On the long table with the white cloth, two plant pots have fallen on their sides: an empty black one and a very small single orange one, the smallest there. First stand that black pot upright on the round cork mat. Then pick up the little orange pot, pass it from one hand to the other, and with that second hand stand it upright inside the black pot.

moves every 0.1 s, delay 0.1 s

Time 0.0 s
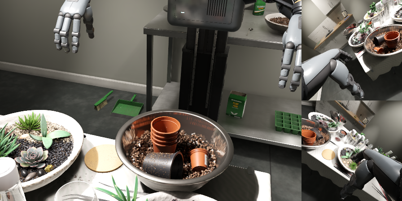C531 R451571452500600500469500405096t517487622i529606624m506607625r482607621e428547559 L583574408500600499530500595096t517513622i529394623m506393625r482393621e651578476

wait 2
Lr501511502
Lr504542495
Lr505564468
Lr504554450
Lr501527455
hold
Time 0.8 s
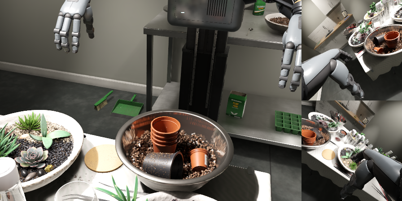C531 R451571452500600500469500405096t517487622i529606624m506607625r482607621e428547559 L583574408500600500530500595096t517513622i529394623m506393625r487447606e651578476

L500500500r500501492
Lr500500495
Rm500498500 Lr500499496
Rm500481499r501490501 Lr500499497
Rm500456486r504458495
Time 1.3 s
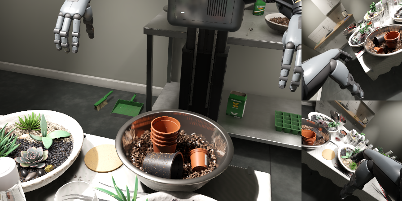C531 R451572452500600500469500405096t517487622i529606624m506607625r482607621e428547559 L583574408500600500530500595096t517513622i529394623m506393625r487460568e651578476

Ri500499500m500444464r505436468
Rm500456457r504446448
Rm500479467r501474452
hold
Rm500498493r500500492
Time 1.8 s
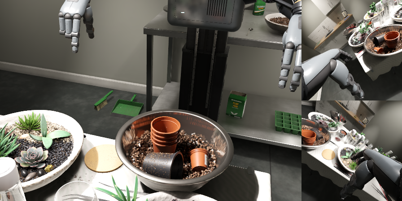C531 R451572452500600500469500405071t517487622i529605624m506545583r487540576e428547559 L583574408500600500530500595096t517513622i529394623m506393625r487460567e651578476

Ri500499501m500500495r500500497 Lm500501500
R497497501t500506502i499489502 L494503496501500502500t500494502i499506501m500506500
R492492503t500511502i498483502 L483509490503499505500t500489502i499511501m500512500
R488487504t500512502i499486501 L473514484505499508500t500488502i499511501m500512500
R484484504t500511500i499490499 L466517479506499511500t500489500i499512500m500512500
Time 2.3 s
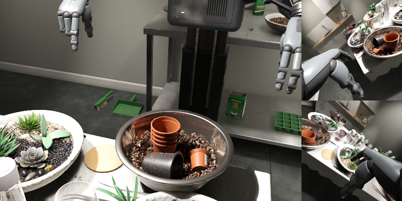C531 R449570453500600500469500405061t517492623i528595626m506544575r487540567e428546560 L579576406497600502529499596093t517508623i528400625m506399625r487460567e648579474

R481481505t500510499i499491499 L462518476507499513500t500490500i499512500m500512500
R480480506t500509500i499490500 L461518475507499514500t500491500i499511500m500512500
R482480506t500511500i499488500 L461517475507499514500t500489500i499511500m500512500
R483482506t500512500i499488500 L461518475507498513500t500489500i499512500m500512500
R484483505i499488500 L461520476507498513500t500491500i499512500m500512500
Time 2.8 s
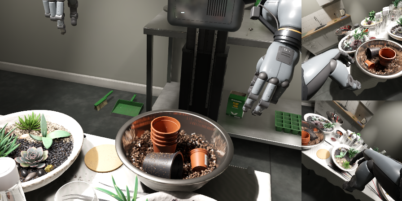C531 R440560456500600499469500405037t517508624i526579625m506544575r487540567e428541564 L558586394474595515529493595058t517492624i527418625m506417625r487460567e633583467

R486486504t500508500i499490500 L461521477506499514500t500491500i499512500m500512500
R488488504t500508500i500495500 L463523479506499514500t500491500i499506500m500505500
R490489503t500509500i500496500 L467526483507498513500t500490500i500504500m500504500
R494493502i500499500 L474526488506498512500t500498499i500503499m500502499
Rt500502500i500494499m500500499 L481525494505498510500t500495499i500505499m500505499r500500498
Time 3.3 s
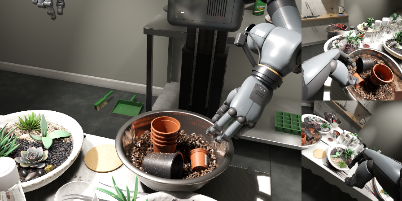C531 R432552458500600500470500405016t517522624i525566625m506544575r487540567e428539565 L537597383451583527529486595030t517478624i525432625m506431625r487460567e617586463

R500499501t500501500i500499500m500499500 L490518498503499506500t500499500i500501500m500501500r500500499
Rt500501500i500499500m500500501 L497508500501499503500t500495499i500501500m500501500
Rt500506499i500497499m500500499r500500499 Lt500499500i500498500m500499500r500500501
Rt500503500i500501500m500501500r500500501 Lm500499500
Rt500502500r500500501
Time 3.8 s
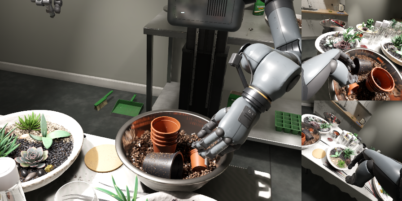C531 R432551458500600500469500405010t517526624i525562625m506544575r487540566e428539565 L531605381443576530529484594022t517473623i525435624m506434624r487460566e612588465

Rm500500501r500500501 L494507500
L484517499499499499500
Ri500501500 L479522500499499498500
L479521502
R500500500 L482518503
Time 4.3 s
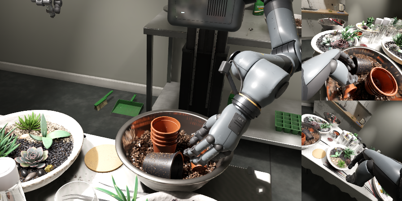C531 R432551458500600500469500405009t517528624i525564625m506544575r487540567e428539565 L527610381443577529528485595024t517474623i525433624m506433624r487460567e608589465

L486515504i500499500
L491510503499499500500t500496500i500503500m500504500
L495505502
Lm500504500
Lt500497500i500503500m500504500
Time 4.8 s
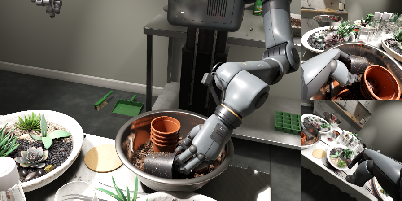C531 R432551458500600500469500405010t517528624i525564625m506544575r487540567e428539565 L519618382444578528527486595020t517471623i525435624m506436624r487460567e604591466

Lt500497500i500503500m500504500
Lt500497500i500503500m500504500
Lt500497500i500504500m500504500
Lt499497500m500504500
Lt499497500i500504500m500504500
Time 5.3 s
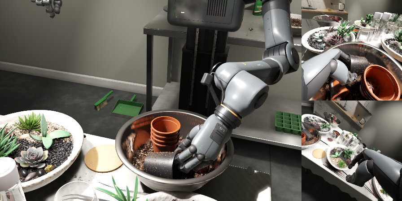C531 R432551458500600500469500405010t517528624i525564625m506544575r487540567e428539565 L519618382444578528527486595010t517467623i525439624m506441624r487460567e604591466

Lt500496500i500504500m500505500
Lt500496500i500504500m500505500
Lt500496500i500504500
Lt500501500i500504500m500499500
Lt500498499i500501500m500501499
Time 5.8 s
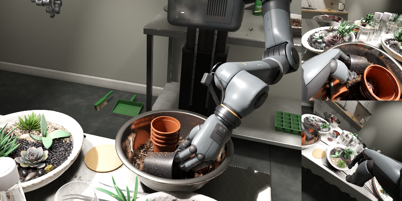C531 R432551458500600500469500405010t517528624i525564625m506544575r487540567e428539565 L519618382444578528527486595002t517464624i524445624m506447625r487460567e604591466

Lt501494498m500503498r500500499
Lt501489497i500501499m500505498r500500497
Lt501488497i500503499m500506498
Lt501490497i500504498r500500497
L500498501r500500497
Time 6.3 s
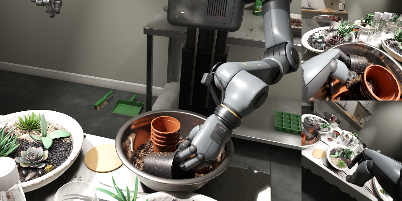C531 R432552458500600500469500405010t517528624i525564625m506544575r487540567e428539565 L519618382444578528527486595000t517462623i524445624m506447624r487460565e604591466

L500488501m500506497r500500497
L499475501499501499500r500500497
L496464502496502495500
L493460504492504490500r500499497
L491461507490505487500
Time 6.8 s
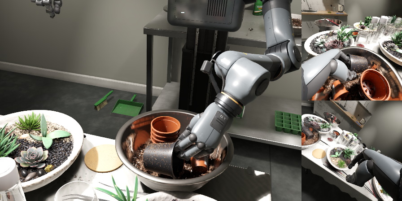C531 R432551458500600500469500405010t517528624i525564625m506544575r487540567e428539565 L518609383447580527528487595000t517462623i524446624m506447624r487460560e604588464

L489465508489505487500
L487468509489506487500r500499498
L485470510489506486500
L483472512489506486500
L480474514489506487500
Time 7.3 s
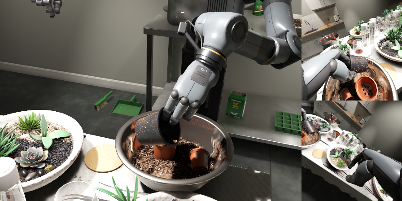C531 R432551458500600500469500405010t517528624i525564625m506544575r487540567e428539565 L513590387471595513536499593000t517462623i524446624m506447624r487458557e600579458

L477477516489505487500
L475480518489505486500
L474485519489506486500
L472489519489506487500
L471495520489505487500e477483500
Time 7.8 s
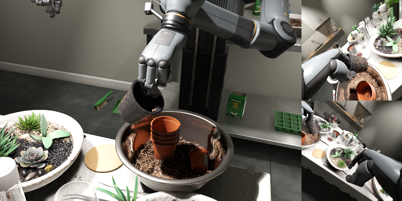C531 R432552458500600500469500405010t517528624i525564625m506544575r487540567e428539565 L502579394495600495545506589000t517462623i524446624m506447624r487458557e589568455

L471501521489505487500
L473507520489506487500
L473512520489506487500
L476518518489505487500
L479524516489505487500
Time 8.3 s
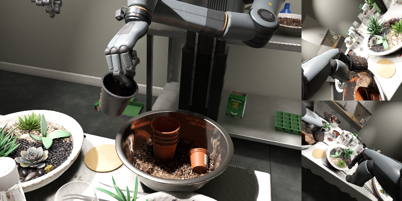C531 R432552458500600500469500405010t517528624i525564625m506544575r487540567e428539565 L486580405520594472557512581000t517462623i524446624m506447624r487458557e576562457

L482528514489506487500
L485531512490506487500
L488535509492504489500
L491538507493503492500
L495536504
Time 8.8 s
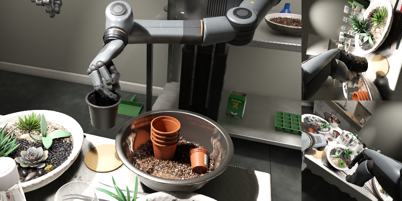C531 R432551458500600500469500405010t517528624i525564625m506544575r487540567e428539565 L477595411539579452567511573000t517462623i524446624m506447624r487458557e565564464

L498529502
L500516501
L501505501
Le501497498
hold
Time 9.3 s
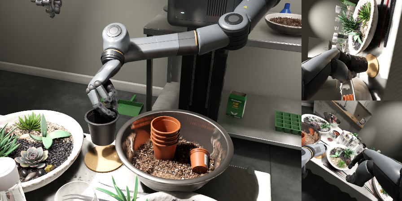C531 R432551458500600500469500405010t517528624i525564625m506544575r487540567e428539565 L476607412540576449569511572000t517462623i524446624m506447624r487458557e563569468

hold
hold
hold
hold
L501509496501500499500e499496499
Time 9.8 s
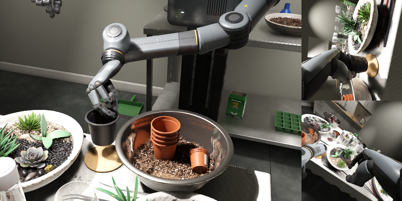C531 R432552458500600500469500405010t517528624i525564625m506544575r487540567e428539565 L476608412540576449569511572000t517462623i524446624m506447624r487458557e563568467

L501518493503500499500e497495500
L502519493503500499500e497496500
L502517496502501499500e498497499
L502514498e499496498
L502510499t500493498i500503499m500504498r500499500e499498499
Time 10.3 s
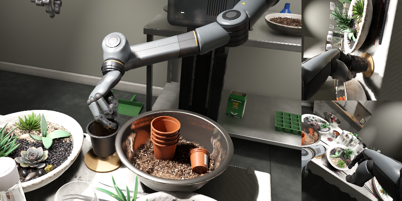C531 R432552458500600500469500405010t517528624i525564625m506544575r487540567e428539565 L477615410542577452569507572000t517462623i524446624m506447624r487458557e562566467

L501505500t500498499i500501499m500501499e499500500
L500502500t500501500i500499500m500499500r500501500
Lt500501500i500498500m500499500r500501500
Lt500502500i500498500m500498500
Lt500502500i500497500m500497500
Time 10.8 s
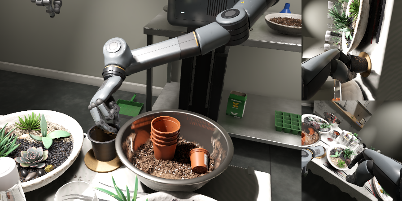C531 R432551458500600500469500405010t517528624i525564625m506544575r487540567e428539565 L477618409541577452570507571002t517464624i524444624m506446625r487458557e562565467

Lt500506500i501494500m500492500r500500502
Lt500506500i501492501m500491500r500501505
Li500495501r500500506
Li500497501r500501506
Lr500501505
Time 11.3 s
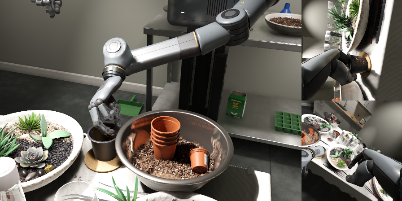C531 R432552458500600500469500405010t517528624i525564625m506544575r487540567e428539565 L477618409541577452570507571015t516469624i525437624m506438624r487459560e562565467

Lr500501504
hold
hold
L501485500
L502469499501500500500t500503500i500497500m500498500
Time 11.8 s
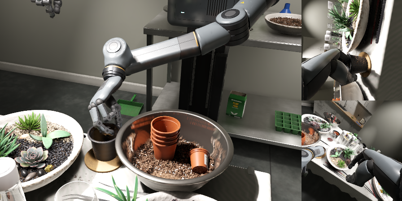C531 R432552458500600500469500405010t517528624i525564625m506544575r487540567e428539565 L477618409541577452570507571018t516470623i525436625m506436624r487460566e562565467

L506458497503502500500t500508500i501492500m500492500
L510452495505505499500t500514500i501487500m500487500
L515451492508509499500t500514500i501486500m500486500e525476478
L520455490511512499500e530477478
L526461486513513499500e534481481
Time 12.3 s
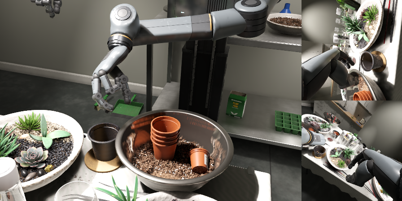C531 R432552458500600499469500405010t517528624i525564625m506544575r487540567e428539565 L482594407537581455577500564045t516484624i526422625m506422625r487460566e571556458

L532468483514513499500
L537477481513513499500
L541486479513513498500
L542495478513513498500
L542504478513513499500
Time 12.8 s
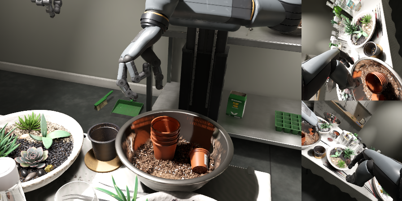C531 R432551458500600499469499405010t517528624i525564625m506544575r487540567e428539565 L501581397530590468590485541051t516487623i527420625m506420625r487460566e590549450

L541512478513513499500
L540518479513513499500
L537523480513513499500
L533528482513513498500
L527532485513513498500
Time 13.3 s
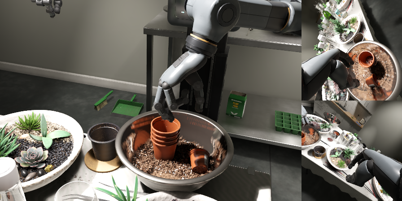C531 R432551458500600499469499405010t517528624i525564625m506544575r487540567e428539565 L521588388525595483596477516051t516487623i527420625m506420624r487460566e603551449

L520534488513512499500
L512532492510510499500
L506528496507508499500
L503516499504505499500
hold
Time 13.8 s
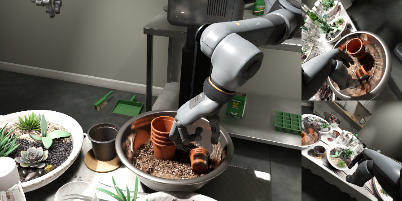C531 R432552458500600500469500405010t517528624i525564625m506544575r487540567e428539565 L531607382525597499596475489051t516487623i527420625m506420624r487460566e592554450

L501500500
hold
hold
hold
hold
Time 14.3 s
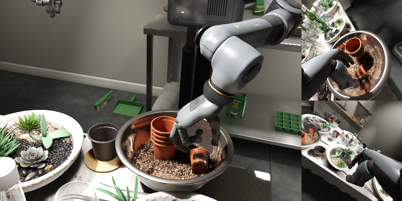C531 R432551458500600500469500405010t517528624i525564625m506544575r487540567e428539565 L531607382526597499596474489051t516487623i527420625m506420624r487460566e590553451

hold
hold
hold
hold
hold
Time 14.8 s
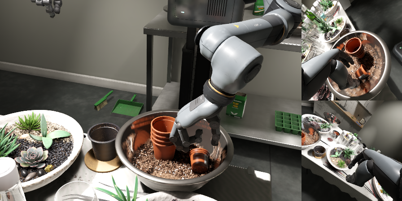C531 R432551458500600500469500405010t517528624i525564625m506544575r487540567e428539565 L531607382526597499596474489051t516487623i527420625m506420624r487460566e590553451

hold
hold
hold
L501502500
L501513502499500501500
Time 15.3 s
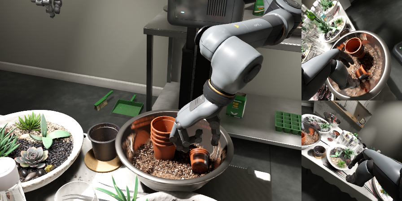C531 R432551458500600500469500405010t517528624i525564625m506544575r487540567e428539565 L531607382526597499596474489051t516487623i527420625m506420624r487460566e590553451

L502525503
L503528503499500500500
L502526503
L502522502e502506501
L501516502t500496500i500503500m500503500
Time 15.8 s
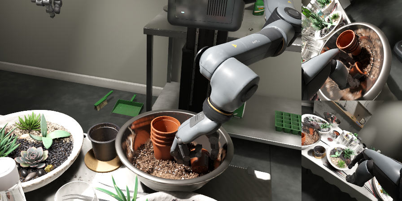C531 R432551458500600500469500405010t517528624i525564625m506544575r487540567e428539565 L532619384525597497596474489051t516487623i527420625m506420624r487460566e593560451

L501509501t500490500i499509500m500508500
L501506501t500487500i499512500m500512500
Lt500488500i499513500m500512500
Lt501497499i500503499m500500499
Lt501491498i500506498m500502498r500500499
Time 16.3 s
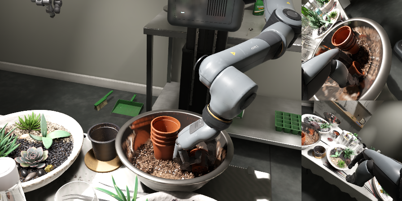C531 R432551458500600499469499405010t517528624i525564625m506544575r487540567e428539565 L532624384525597497596475489037t516481624i526427626m506429625r487460566e593561452

Lt502485497i499508498m500505498r500500497
hold
L500500500t502485498i499509499r500500497
Lr500500497
hold
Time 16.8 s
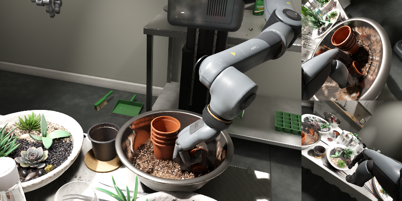C531 R432551458500600500469500405010t517528624i525564625m506544575r487540567e428539565 L533624384525597497596474489036t516480624i526427625m506429624r487460563e593561452

Lr500500497
hold
Lr500500497
hold
hold
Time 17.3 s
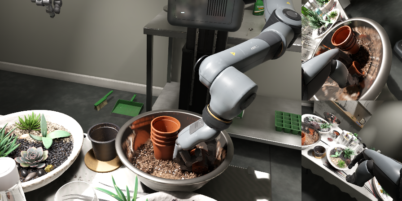C531 R432551458500600500469500405010t517528624i525564625m506544575r487540567e428539565 L533624384525597497596474489036t516480624i526427625m506429624r487460559e593561452

Lr500499499
hold
hold
Lr500499499
hold
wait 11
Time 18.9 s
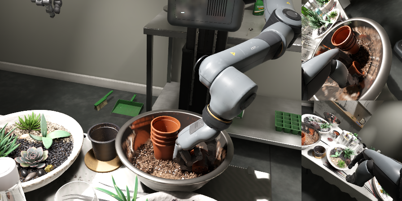C531 R432551458500600500469500405010t517528624i525564625m506544575r487540567e428539565 L533624384525597497596474489036t516480624i526427625m506429624r487458557e593561452

hold
hold
hold
hold
hold
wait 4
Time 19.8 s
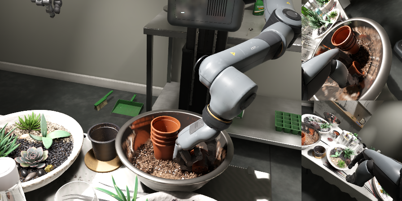C531 R432551458500600500469500405010t517528624i525564625m506544575r487540567e428539565 L533624384525597497596474489036t516480624i526427625m506429624r487458557e593561452

hold
hold
hold
hold
hold
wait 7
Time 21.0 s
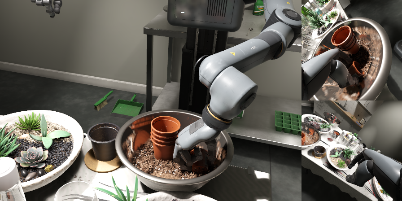C531 R432551458500600500469500405010t517528624i525564625m506544575r487540567e428539565 L533624384525597497596474489036t516480624i526427625m506429624r487458557e593561452

R512501493498499500500 L500491500
R525503485495498500500 L499481500
R535504479492497499500 L498473499502498501500
R541504476490496499500 L497469500504496502500
R544504475489495499500 L496466501506495503500
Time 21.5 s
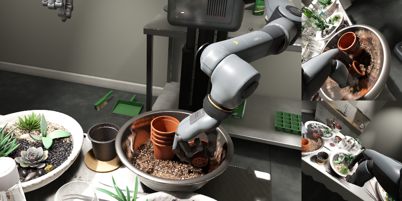C531 R443553451501600491473492404010t517528624i525564625m506544575r487540567e428541561 L532615384524597499597476491036t516480624i526427625m506429624r487458557e594558451

R544505475489495498500 L494466503507494504500
R544506475489495498500 L491466505508493505500
R544505475488495499500 L490468506509492505500
R544505475488495499500 L487471509510492505500
R544505475489495499500 L485474512510492505500
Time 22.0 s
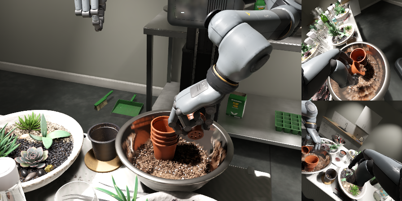C531 R468556436504596471481472406010t517528624i525564625m506544575r487540567e428551548 L527597387515598516599485501036t516480624i526427625m506429624r487458557e593552450

R543505475489495498500 L483476513510492505500
R543505475488495498500 L482479514510491505500
R543506475488495499500 L482481514510491505500
R543506475488495499500 L485481513510492505500e505498500
R539505477489495499500 L487482512510492505500e506498499
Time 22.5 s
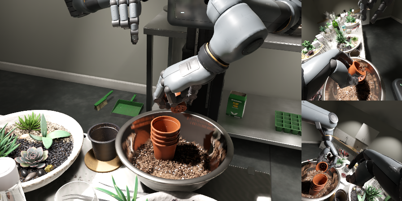C531 R492558421510587452489453412010t517528624i525564625m506544575r487540567e435564531 L517585395501593536599493514036t516480624i526427625m506429624r487458557e592550450

R535505480489495499500 L488484510509492505500
R529504484491496499500 L490485508508493504500
R521503488494497499500 L493486506507494504500
R511501493 L496492503
R504500498 L499498501501499501500
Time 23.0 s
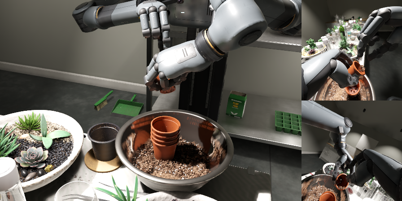C531 R508561411515579441495441420010t517528624i525564625m506544575r487540567e444574520 L511576400488587548596498526036t516480624i526427625m506429624r487458557e595550449

R500499500499500499500
R499500501
hold
R500501500
R500507495499500500500
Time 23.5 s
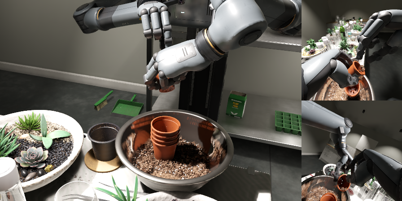C531 R508560411516578440494440420010t517528624i525564625m506544575r487540567e445575520 L511576400488586549596499527036t516480624i526427625m506429624r487458557e595550449

R501514490498500500500e504507500
R502516489e505507499
R501514489499500499500e505506498
R502511490e505505497
R503508492t500503500i500498500e505504496
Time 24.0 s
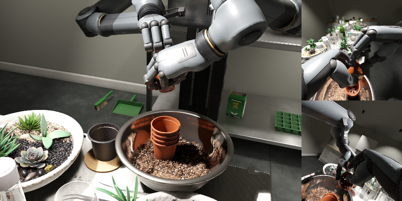C531 R508567406516577438494438422010t517528624i525564625m506544575r487540567e447578519 L511576400488586549596499527036t516480624i526427625m506429624r487458557e595550449

R502504495t500505500i500496500e504503497
R501502497i500496500
Rt500505500i500495500
Rt500504500i500495500
Rt500504500i500495500
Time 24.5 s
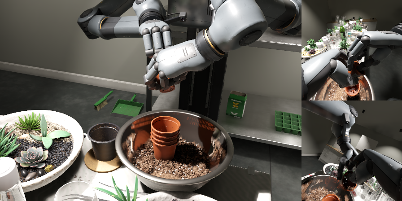C531 R509569404516577438494438422003t517533624i525560625m506544575r487540567e448579518 L511576400488586549596499527036t516480624i526427625m506429624r487458557e595550449

Rt500504500i500495500
Rt500504500i500495500
Rt500505500i500495500
R500500500t500503500
Rt500503498i500496498m500500499r500500499
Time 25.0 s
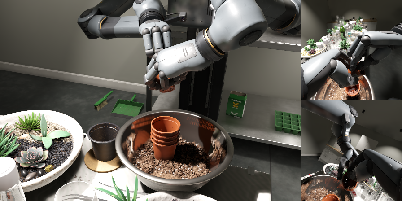C531 R509569404516577438494438422000t517538624i524553626m506544575r487540567e448579518 L511576400488586549596499527036t516480624i526427625m506429624r487458557e595550449

Rm500500497r500500497 Lt501489498i499507499m500504499r500499500
Rt501506498i500494498 Lt500496500i500502500m500501500
Ri500496499m500500497r500500497 Lt500501500i500499500m500499500r500501500
Rm500500497r500500497 Lt500501500i500499500m500499500r500501500
Ri500495499m500500497 Lt500502500i500498500m500498500
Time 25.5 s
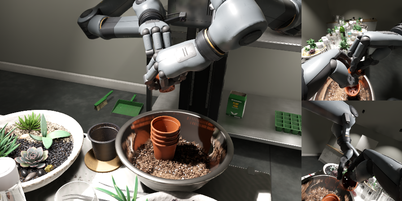C531 R509569404516577438494438422000t517539623i524552625m506544572r487540564e448579518 L511576400488586549596499527038t516482624i526426625m506428625r487458557e595550449

Lt500502500i500498500m500497500
Lt500505500i501494500m500494500r500500502
Lt501509500i501490500m500489500r500501505
Lm500490500r500502506
Li500495499r500501506
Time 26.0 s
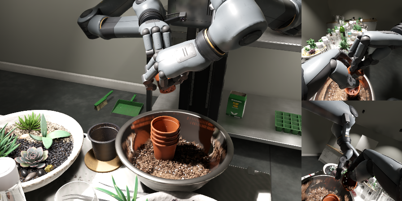C531 R509569404516577438494438422000t516539624i524552625m506544569r487540562e448579518 L511576400488586549596499527053t516488624i527418626m506419625r487459560e595550449

Lr500500505
hold
L500498499r500500502
L504487493r500500501
R499501500 L510476487r500500501
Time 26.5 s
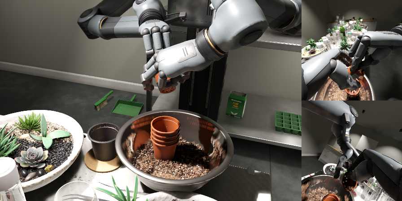C531 R509569404516577438494438422000t516539624i524552625m506544569r487540562e448579518 L511575399488586549596499527061t516492624i527415625m506415625r487460566e595550449

R490506499502500501500 L519472483
R479512497504500502500 L527474483
R469516495508500502500 L526478485
R463518494513500504500 L520483489
R460517493516500505500 L510491494
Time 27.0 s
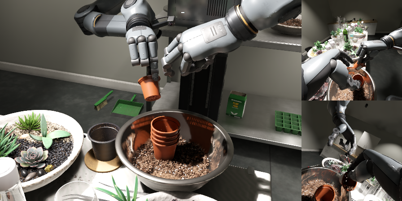C531 R499575402514583445495445416000t516539624i524552625m506544569r487540562e445576521 L522562391487586549596499527061t516492624i527415625m506415625r487460567e592539449

R459518493516501504500
R461519493516501504500
R464521494516500505500
R470523495516500505500t502507499i500494498m500500499r500501499
R478525495516501505500t502507498r500501498e505486485
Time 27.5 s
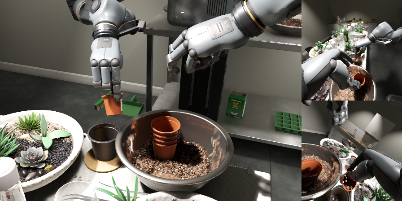C531 R477587400506596473498473404000t516539624i524552625m506544569r487540562e440563519 L524560390488586549596499527061t516492624i527415625m506415625r487460567e591536450

R488524496514501504500m500500498
R495520498511500504500
R498512500
L500499501
R500499501500500500500
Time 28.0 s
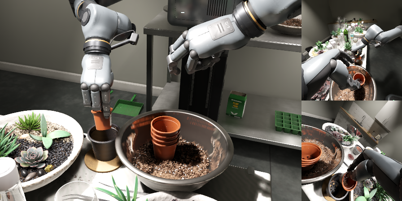C531 R472597399501600492499492400000t517539624i524551625m506544567r487541560e443560513 L524561390488586549596499527061t516492624i527415625m506415625r487460567e591537450

L500499501
hold
hold
R499507499501508500500
R498514500501515500500
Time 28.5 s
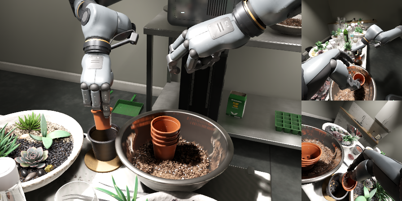C531 R472597399500600492497492400000t517539624i524551625m506544567r487541560e443560513 L524560390488586549596499527061t516492624i527415625m506415625r487460567e591537450

R498519501501518500500
R498520500502518500500
R498520500502518501500
R498520500502519501500
R498519500502519500500
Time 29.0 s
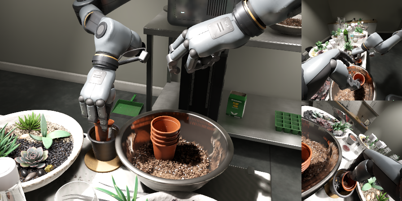C531 R470607399498600496464495407000t517539624i524551625m506544567r487541560e447565510 L524560390488586549596499527061t516492624i527415625m506415625r487460567e591537450

R499516500501517500500
R499513501501513501500e508503493
R499511501501510501500
R499508500
R500507500
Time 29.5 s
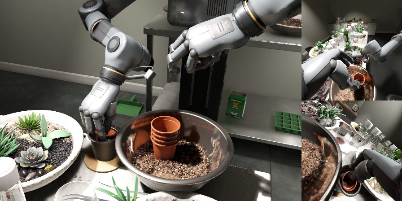C531 R470615399497600498441497419000t517539624i524551625m506544567r487541560e453569506 L524560390488586549596499527061t516492624i527415625m506415625r487460567e591537450

R500504500500500500500
R500502500
R500501500
hold
hold
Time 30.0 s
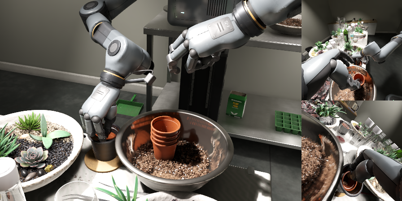C531 R469617399497600499441497419000t517539624i524551625m506544567r487541560e453570505 L524560390488586549596499527061t516492624i527415625m506415625r487460567e591537450

R500502502501500500500
R499505503
R500505502
R500503501t502505499i500495498
Rt501502500i500498500
Rt500499500i500501500
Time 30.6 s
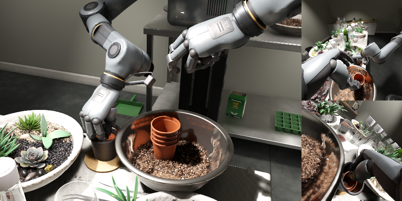C531 R469619400497600499441498419000t517539624i524551625m506544567r487541560e453570506 L524560390488586549596499527061t516492624i527415625m506415625r487460567e591537450

R500500500t500499500
Rt500498499i500502500
Rt500498500i500504501
Rt500496500i501513502m500500501r500500501
Rt501491499i502518500m500500504r500499504
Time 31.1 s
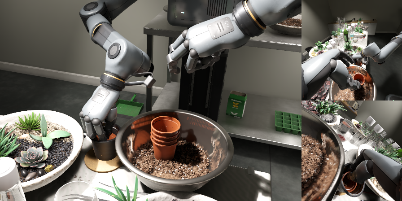C531 R469619400497600499441498419000t516535624i524550625m506544567r487541560e453570506 L524560390488586549596499527061t516492624i527415625m506415625r487460567e591537450

Rt501493499i502518500m500500506r500499505
Rt501497499i501508499r500499505
Rt500501500i500500499m500500504
Rr500500502
Rt500504500i500494498m500499500r500500499
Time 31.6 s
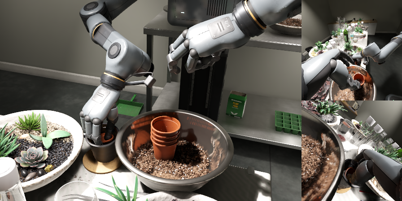C531 R470619400497600499441498419007t517531623i525564625m506544573r487540566e453570506 L524560390488586549596499527061t516492624i527415625m506415625r487460567e591537450

Rm500500497r500500497
Rt500503500i500496499
Rt500501500m500500497r500500497
Rm500500497r500501498
Rm500500498
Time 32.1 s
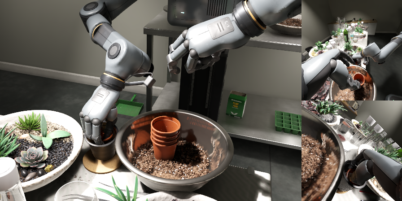C531 R469619400497600499441498419001t517534623i525559624m506544571r487540563e453570506 L524560390488586549596499527061t516492624i527415625m506415625r487460567e591537450

R501500501
R502499502t500499500m500500501r500500501
R502499502i500501500m500500502
R502499502r500500502
R502499502i500501501m500500502
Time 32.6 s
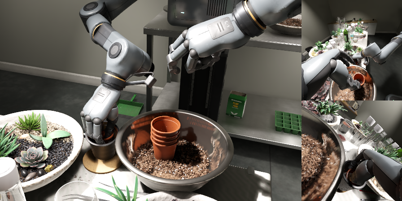C531 R470619400497600499441498419001t517534623i525559624m506544570r487541563e453571506 L524560390488586549596499527061t516492624i527415625m506415625r487460567e591537450

R501498502t500499501r500500502
R501498501m500500502
R500496500t500498500i500501500
R500494500t500498500i500502500m500500503r500499502
R500492500
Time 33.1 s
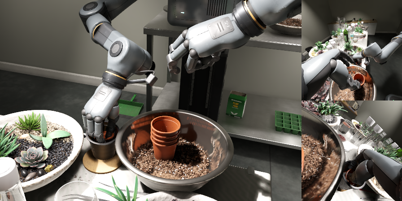C531 R470618401497600499441498419003t517532624i525561625m506544573r487541565e453570506 L524560390488586549596499527061t516492624i527415625m506415625r487460567e591537450

R500490500
R499487499
R499484499t500497500i500502500
R499478500t500491500i501508500
R498472500t500488500i501511500
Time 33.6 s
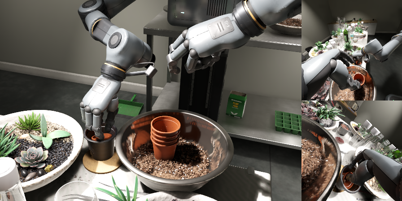C531 R470613401497600499441498419006t517531624i525562625m506544575r487540566e452568506 L524560390488586549596499527061t516492624i527415625m506415625r487460567e591537450

R495465501e494483498
R494461503
R492462503i500502500
R492466503
R493472502
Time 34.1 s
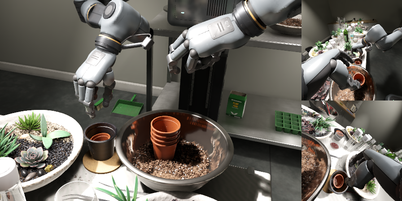C531 R468593401497600499441498419023t517519624i526574625m506544575r487540566e449561506 L524560390488586549596499527061t516492624i527415625m506415625r487460567e591537450

R495479501
R498488500
R499496501
hold
hold
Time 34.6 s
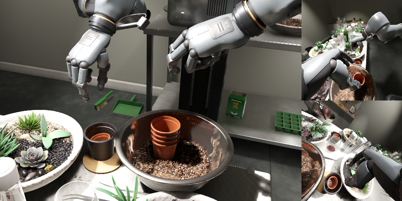C531 R465584402497600499441498419024t517519624i526574625m506544575r487540566e448557505 L524560390488586549596499527061t516492624i527415625m506415625r487460567e591537450

R500500500
hold
hold
hold
R501511501499497500500t500502500i500499500
R501523501498493499500t500507500i499493500
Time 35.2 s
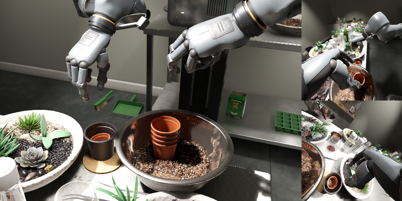C531 R465584402497600499441497419024t517519624i526574625m506544575r487540566e448557505 L524560390488586549596499527061t516492624i527415625m506415625r487460567e591537450

R501532502497491499500t500513500i499488500e492514515
R501535503496490499500t500512500i499488500e492514515
R502536503496490499500t500511500i499489500e493515516
R502534502496490499500t500502499i499496499m500500499e494514515
R502531502497491499500t500499500i500498500m500501500
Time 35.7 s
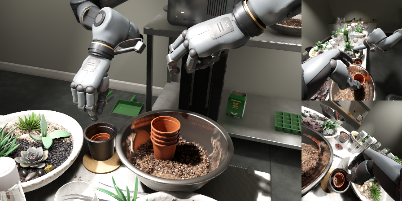C531 R466602403499600493456493410002t517533624i525560625m506544575r487540566e445564513 L524560390488586549596499527061t516492624i527415625m506415625r487460567e591536450

R501527502498493499500t500499500i500498500m500501500
R500523501t500504499i499495499m500500499r500500499
R500521501499499500500t500501500i500498500m500499500r500501500
R501518501t500501500i500498500
R501514500t501503500i500496499m500500499r500500499
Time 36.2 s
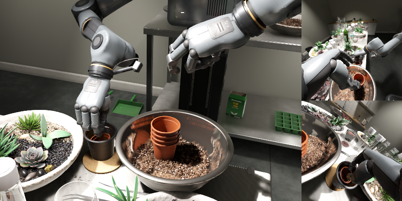C531 R466616403500599490464491407000t517534623i524556625m506544574r487540566e444570517 L524560390488586549596499527061t516492624i527415625m506415625r487460567e591537450

R500511500t500500501i500501500m500500501r500500501
R500508500t500501500i500500499m500501500
R500504500t500498500i500503500m500500501r500500501
Rt500497500i501505501
Rt500495500i501507501
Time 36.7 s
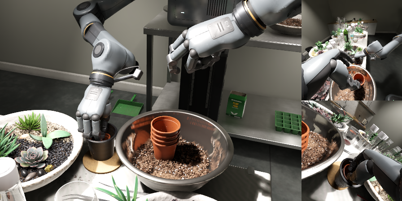C531 R466620403500599490464491407000t517534623i524556624m506544575r487540567e445573517 L524560390488586549596499527061t516492624i527415625m506415625r487460567e591537450

Ri501508501
Rt499494501i500508501
Rt499494501i501507501
Rt499493501i501507501
Rt499492501i501508501
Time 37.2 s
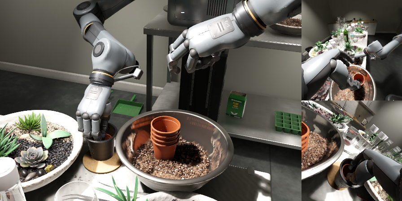C531 R467620403501599490464491407002t518534623i525560624m506544575r487540567e445573517 L524560390488586549596499527061t516492624i527415625m506415625r487460567e591537450

Rt499491502i501508502
Rt498490502i501508502
Ri501509503
Rt498489501i501509502
Rt497489501i501510502
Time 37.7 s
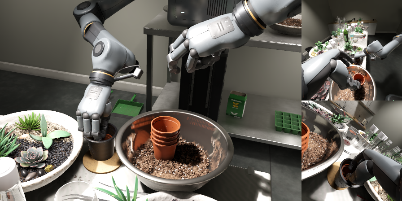C531 R467620403501599490464490407003t518533623i525560624m506544575r487540567e445573517 L524560390488586549596499527061t516492624i527415625m506415625r487460567e591537450

Rt497488501i501511502
Rt497488502
Rt497487502i501512502
Ri501513503
Rt496487502
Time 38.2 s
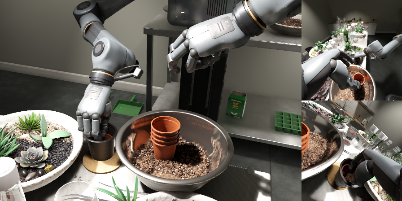C531 R467620403501599490464491407004t518532623i525560624m506544575r487540567e445573517 L524560390488586549596499527061t516492624i527415625m506415625r487460567e591537450

Rt496486502i501514503
Ri501515503
Rt496485503
Ri502516503
Rt495484503
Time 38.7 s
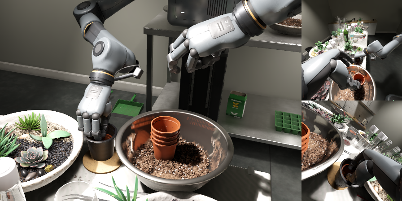C531 R467620403501599490464491407003t518532623i525560624m506544575r487540567e445573517 L524560390488587549596499527061t516492624i527415625m506415625r487460567e591537450

Rt495483502i501517503
hold
Rt495482501i501518502
Rt495481501
Rt495480501
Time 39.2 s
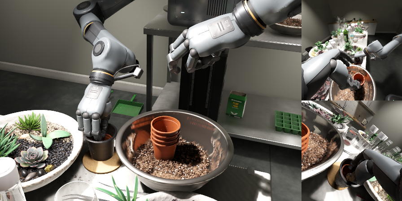C531 R467619403501599490464491407003t517533624i525561625m506544575r487540567e445572517 L524560390488587549596499527061t516492624i527415625m506415625r487460567e591537450

Ri502519502
Rt495480501i502520503
Rt495479501
Ri502521503
Rt494478502i502521503
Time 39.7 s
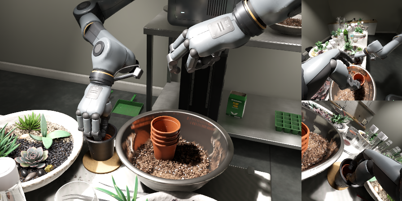C531 R467620403501599490464491407003t517532623i525561624m506544575r487540567e445572517 L524560390488586549596499527061t516492624i527415625m506415625r487460567e591537450

Rt494477502i502522503
Rt494476502
Ri502523503
Rt494475502
Ri502524503
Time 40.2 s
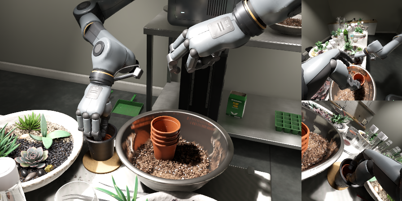C531 R467620403501599490464491407003t517532623i525561624m506544575r487540567e445572517 L524560390488586549596499527061t516492624i527415625m506415625r487460567e591537450

Rt493474502
Ri502525502
Rt493473501
Rt493472501i502526503
hold
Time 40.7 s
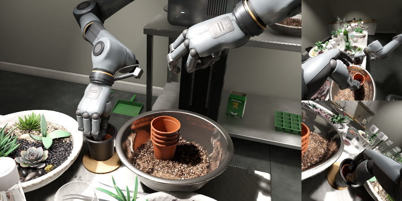C531 R467619403501599490464491407004t517532624i525560624m506544575r487540567e445572517 L524560390488587549596499527061t516492624i527415625m506415625r487460567e591537450

Rt493472500i502527503
Rt493471500i502528502
hold
Rt493470501i503529502
Rt493470501i503530502
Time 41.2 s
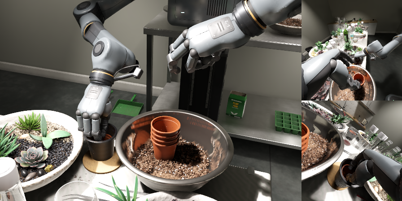C531 R467620403501599490464490407004t517532623i525560624m506544575r487540567e445572517 L524560390488586549596499527061t516492624i527415625m506415625r487460567e591537450

Rt493469501
Ri503531502
Ri503532502
Rt492468500
Ri503533502
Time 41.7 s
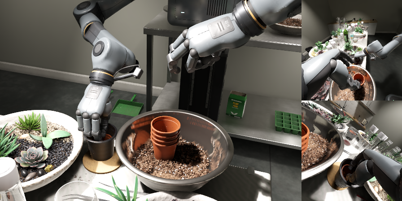C531 R467620403501599490464490407004t517532623i525560624m506544575r487540567e445572517 L524560390488586549596499527061t516492624i527415625m506415625r487460567e591537450

Rt492467500
Ri503534501
Rt492466500i503535501
hold
Rt491465500
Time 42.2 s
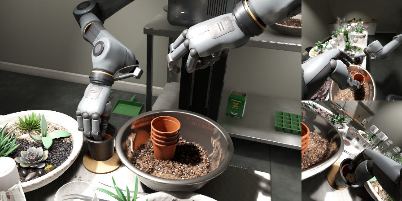C531 R467620403501599490464490407004t518532623i525560624m506544575r487540567e445572517 L524560390488586549596499527061t516492624i527415625m506415625r487460567e591537450

Ri503536502
Rt491464500
hold
Ri503536501
hold
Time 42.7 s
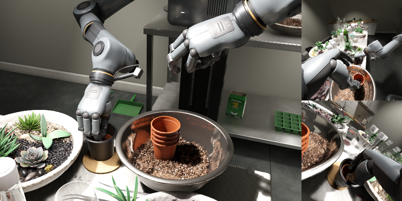C531 R467619403501599490464491407003t518532623i525561625m506544575r487540567e445572517 L524560390488587549596499527061t516492624i527415625m506415625r487460567e591537450

hold
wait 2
Ri503535500
hold
Ri503535501
Rt491465499
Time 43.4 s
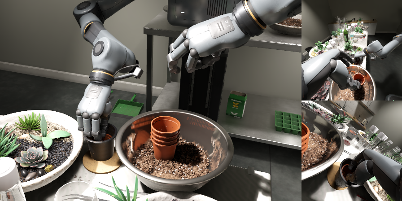C531 R467619403501599490464491407004t517532624i525560624m506544575r487540567e445572517 L524560390488587549596499527061t516492624i527415625m506415625r487460567e591537450

hold
Rt491466499i504536501
hold
Ri504537502
Rt497489502i501511503m500500499
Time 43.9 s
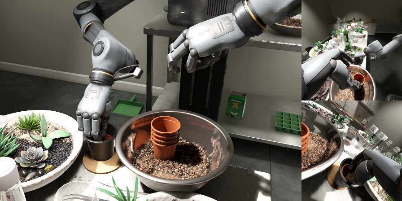C531 R467620403501599490464491407004t517532623i525561624m506544575r487540567e445572517 L524560390488587549596499527061t516492624i527415625m506415625r487460567e591537450

Rt499498500i500501500m500500497r500500497
Rt499500500i500497498
Ri500498499m500500497r500500497
Ri500498500m500500497r500500497
Rt500500501i500499500m500500497
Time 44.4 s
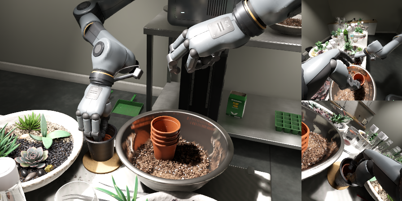C531 R467620403501599490464491407001t517534622i525559623m506544572r487540564e445573517 L524560390488586549596499527061t516492624i527415625m506415625r487460567e591537450

Rm500500497r500500498
Rt500499500i500501500r500501498
Rt500498501i500502501r500501499
Rt500497500i500503501m500500501r500500501
Rt500497501m500500502
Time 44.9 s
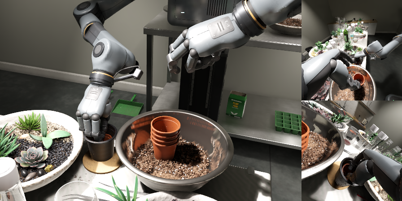C531 R467620403501599490464491407000t517535622i525558623m506544568r487541561e445573517 L524560390488586549596499527061t516492624i527415625m506415625r487460567e591537450

Ri500503501m500500503r500499502
Rr500500502
Rt499496501m500500502r500500502
Rr500500502
Ri500503501m500500502
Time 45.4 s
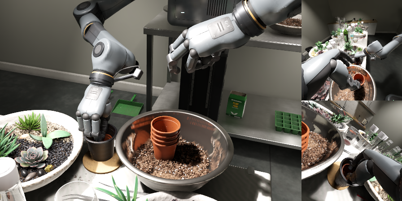C531 R467620403501599490464491407001t517534623i525559624m506544571r487541564e445573517 L524560390488586549596499527061t516492624i527415625m506415625r487460567e591537450

hold
hold
Rt500499500i500499500
Rt500502499i500497499m500500498r500500499
R500499500m500500497r500500497
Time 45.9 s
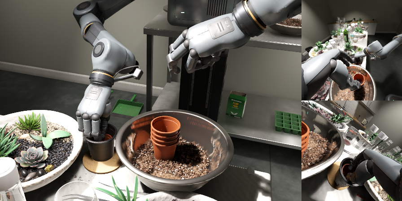C531 R467620403501599490464491407001t517534623i525559624m506544573r487540565e445573517 L524560390488586549596499527061t516492624i527415625m506415625r487460567e591537450

R500488500t500503500
R499473500t500501500m500500498
R497461501t500495501i501505501m500499500r500500501
R496454502t499485502i501515502m500500503r500500503e491477499
R494453502t500478501i502521501m500500505r500500504
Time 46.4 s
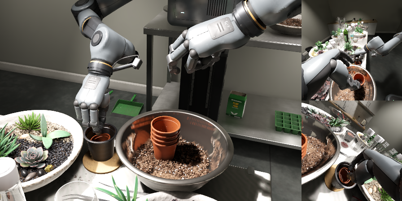C531 R466610403501599490464490407000t517536622i524557623m506544570r487540562e443569517 L524560390488586549596499527061t516492624i527415625m506415625r487460567e591537450

R493457502i502518501r500500504
R495465502t500489500i501510500r500500502
R496473501
R498486501
hold
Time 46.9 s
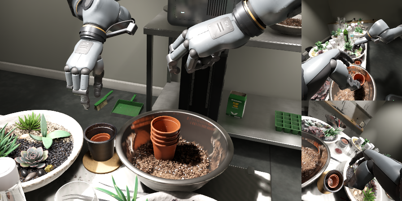C531 R463589404501599490464490407031t517514624i526579625m506544575r487540567e440559517 L524560390488586549596499527061t516492624i527415625m506415625r487460567e591537450

R500500500
hold
hold
hold
hold
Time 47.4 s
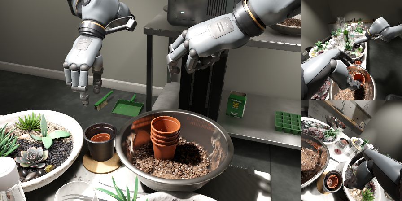C531 R463588404501599490464491407031t517514624i526579625m506544575r487540567e440559517 L524560390488586549596499527061t516492624i527415625m506415625r487460567e591537450

hold
hold
hold
R502513499500496501500t500503500i500499500
R504527499500491502500t500508500i499493500
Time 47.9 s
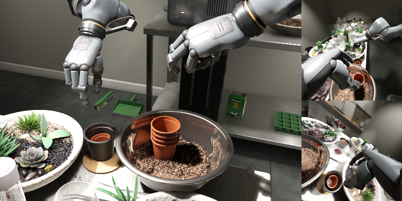C531 R463588404501599490464491407031t517514624i526579625m506544575r487540567e440559517 L524560390488586549596499527061t516492624i527415625m506415625r487460567e591537450

R505534498499488502500t500513500i499488500
R505533498499487501500t500512500i499488500
R504531499499486501500t500501500i500498500
R503528499499487502500t500505499i499494499m500500498r500500498
R503524499499491502500t500503500i500496500m500500499r500500501e500503502
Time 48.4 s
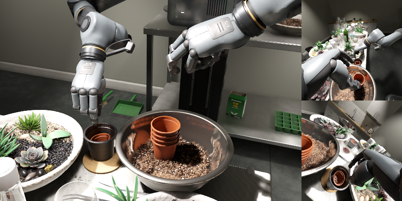C531 R465604403500599489486489402013t517526624i525567625m506544575r487540567e441565519 L524560390488586549596499527061t516492624i527415625m506415625r487460567e591537450

R502520500499495501500t500503499i499496499r500499500e500503502
R501516500t500504499i499495499m500500498r500500498e502507501
R500514501500499499500t500500499i500499500m500500501r500501500
R500507500t500504499i500496499m500500499r500501499
R501502500500500500500m500500498r500500498
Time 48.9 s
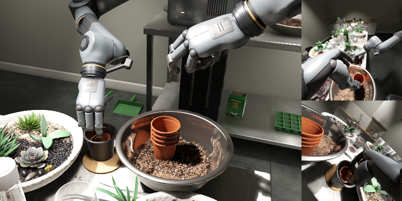C531 R466615403499599488496488401007t517529623i525562624m506544573r487540565e441568520 L524560390488586549596499527061t516492624i527415625m506415625r487460567e591537450

Rt500498501i500501501m500500501r500499501
Rt500500501i500499500m500500501r500500501
Rt500501500i500498500m500500499r500500499
Rt500500501i500502500m500500501r500500501
Rt500499500i500503501
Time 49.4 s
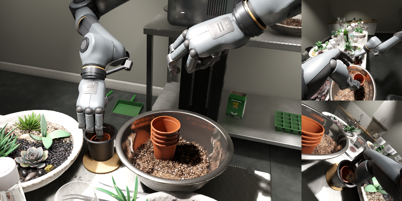C531 R466616403499599488496488401005t517530623i525560624m506544573r487540566e442568520 L524560390488586549596499527061t516492624i527415625m506415625r487460567e591537450

hold
hold
hold
hold
hold
hold
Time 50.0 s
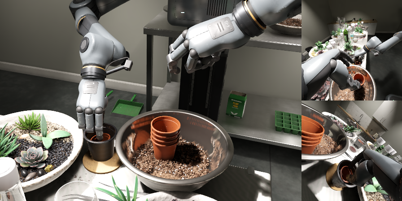C531 R466616403499599488496488401008t517529623i525563625m506544575r487540566e441568520 L524560390488586549596499527061t516492624i527415625m506415625r487460567e591537450

hold
hold
hold
hold
R500503500
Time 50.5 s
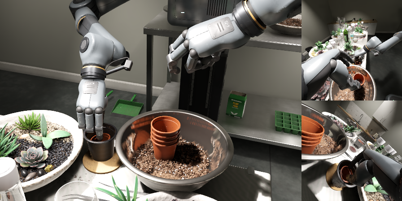C531 R466616403499599488496488401008t517529623i525563625m506544575r487540566e442568520 L524560390488586549596499527061t516492624i527415625m506415625r487460567e591537450

R499506500
R500507500
R500505500
R499503499
R498502499500499500500
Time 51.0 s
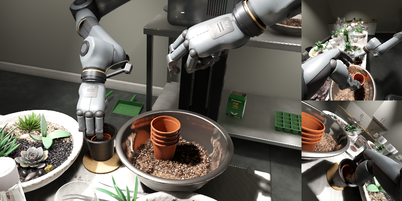C531 R466618403499599488496488401007t517530623i525563625m506544575r487540566e442569520 L524560390488586549596499527061t516492624i527415625m506415625r487460567e591537450

R498501499501495500500t500499501
R498501499501491500500i500501500
R499501499501486500500
R499501499502483500500t499498501i500502500
R500500499501482500500
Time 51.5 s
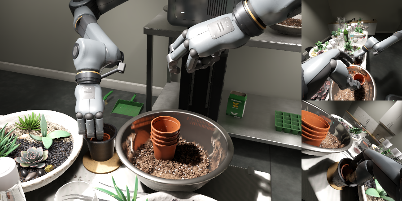C531 R465619402501599489512489401005t517531623i525562625m506544575r487540566e441567519 L524560390488586549596499527061t516492624i527415625m506415625r487460567e591537450

R500500499501482500500t499497501i500503501
R500501499502482501500t499497500
R500501499502481501500t499496500i500503501
R500501499502481500500
R500500499501483500500t499495501
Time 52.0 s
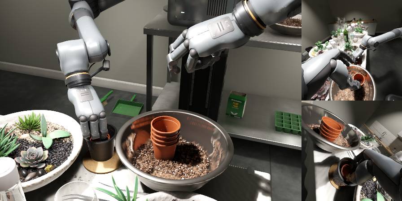C531 R465619402503600493545492411005t517531623i525562625m506544575r487540566e443563514 L524560390488587549596499527061t516492624i527415625m506415625r487460567e591537450

R501500499501489500500t499495501i501503501
hold
R500501500i501504501
Rt499495500
hold
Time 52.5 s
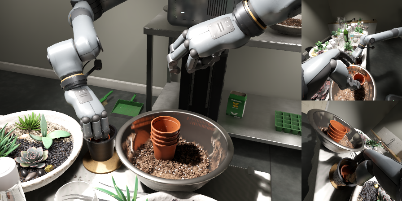C531 R466618402504600495557493418006t517530624i525562625m506544575r487540566e445562511 L524560390488586549596499527061t516492624i527415625m506415625r487460567e591537450

hold
hold
Rt499496501
hold
Ri501504500
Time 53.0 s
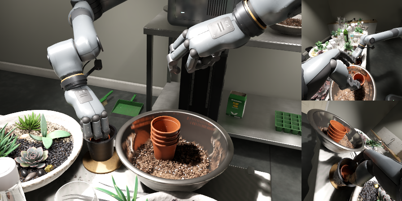C531 R466618402504600495557493418007t517529623i525563625m506544575r487540566e445562511 L524560390488586549596499527061t516492624i527415625m506415625r487460567e591537450

hold
hold
Rt499498501i500503501
Rt500504499i500497499m500500499r500500499
Rt501505499i500496499m500500497r500500497
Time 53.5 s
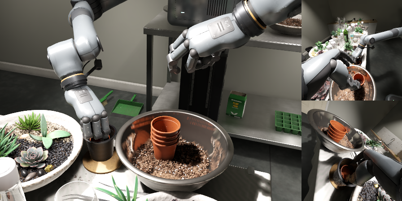C531 R466618402504600495557493418008t517529624i525563624m506544575r487540566e445562511 L524560390488586549596499527061t516492624i527415625m506415625r487460567e591537450

hold
Rm500500497r500500497
Rt499497501i500503502m500500503r500500502
Rt499496501r500500503
Ri500503501
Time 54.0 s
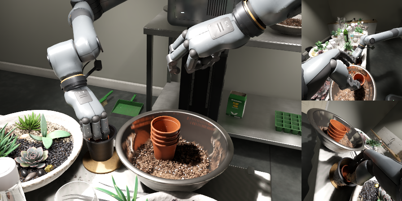C531 R466619402504600495556493418002t517533623i525560624m506544572r487540563e445563511 L524560390488586549596499527061t516492624i527415625m506415625r487460567e591537450

hold
Rt500497500i500502500
hold
Ri500503501
Rt499497501
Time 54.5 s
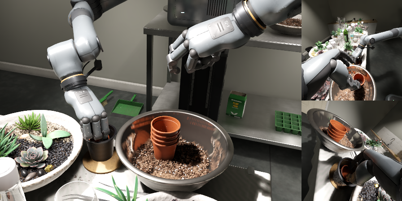C531 R466619402504600495556493418005t517531623i525562624m506544575r487540566e445562511 L524560390488586549596499527061t516492624i527415625m506415625r487460567e591537450

hold
Ri500503501
Rt499497501i500504501
Rt499496501
hold
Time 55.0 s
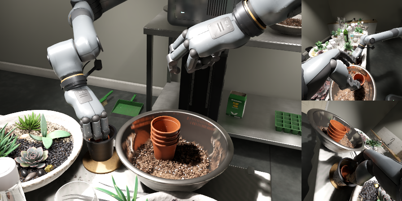C531 R466618402504600495556493418006t517531624i525562625m506544575r487540566e445562511 L524560390488586549596499527061t516492624i527415625m506415625r487460567e591537450

hold
Ri500505501
hold
Rt498496500
Rt498495500i500506501
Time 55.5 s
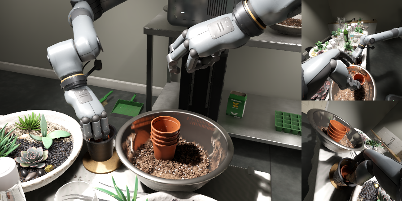C531 R466618402504600495556493418006t517530624i525562625m506544575r487540566e445562511 L524560390488586549596499527061t516492624i527415625m506415625r487460567e591537450

hold
hold
hold
hold
hold
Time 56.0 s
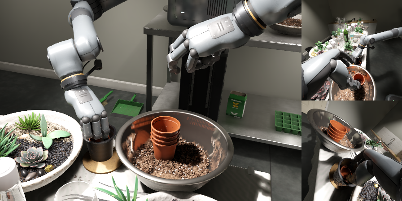C531 R466618402504600495556493418007t517529623i525563625m506544575r487540566e445562511 L524560390488586549596499527061t516492624i527415625m506415625r487460567e591537450

hold
Rt499496501
Ri500505501
hold
hold
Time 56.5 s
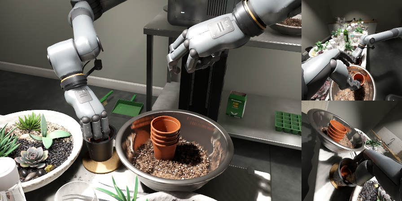C531 R466618402504600495556493418007t516529623i525563625m506544575r487540566e445562511 L524560390488586549596499527061t516492624i527415625m506415625r487460567e591537450

R501500501
R501497502
R501487501
R500475500t500495500i500505500
R498463501t501493500i501507500
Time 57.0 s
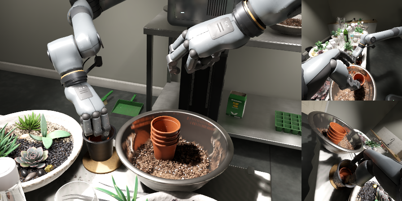C531 R466614402504600495556493418013t516526624i525568626m506544575r487540566e445562511 L524560390488586549596499527061t516492624i527415625m506415625r487460567e591537450

R495456502t501489499i501510499e493479502
R495454502t501488499i501511499
R494458502
R494466502500500500500
R496474501t500498500
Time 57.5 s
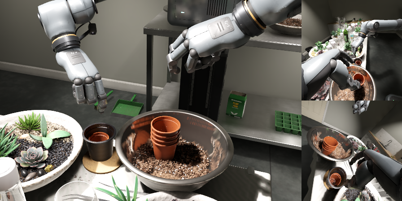C531 R463592403504600494556493418033t517512623i527581625m506544575r487540566e441552512 L524560390488586549596499527061t516492624i527415625m506415625r487460567e591537450

R498486501
R499495500
hold
hold
hold
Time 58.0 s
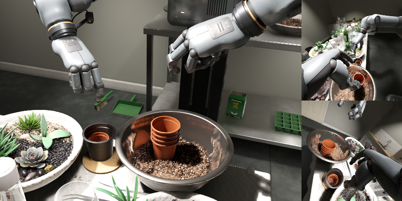C531 R462587403504600494556493418035t517511623i527582625m506544575r487540566e441549513 L524560390488586549596499527061t516492624i527415625m506415625r487460567e591537450

hold
hold
hold
hold
hold
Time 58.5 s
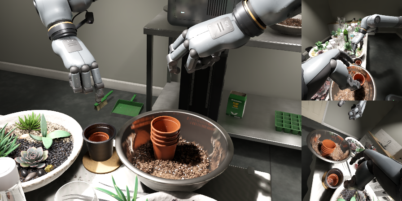C531 R462587403504600494556493418035t517511623i527582625m506544575r487540566e441549513 L524560390488586549596499527061t516492624i527415625m506415625r487460567e591537450

done
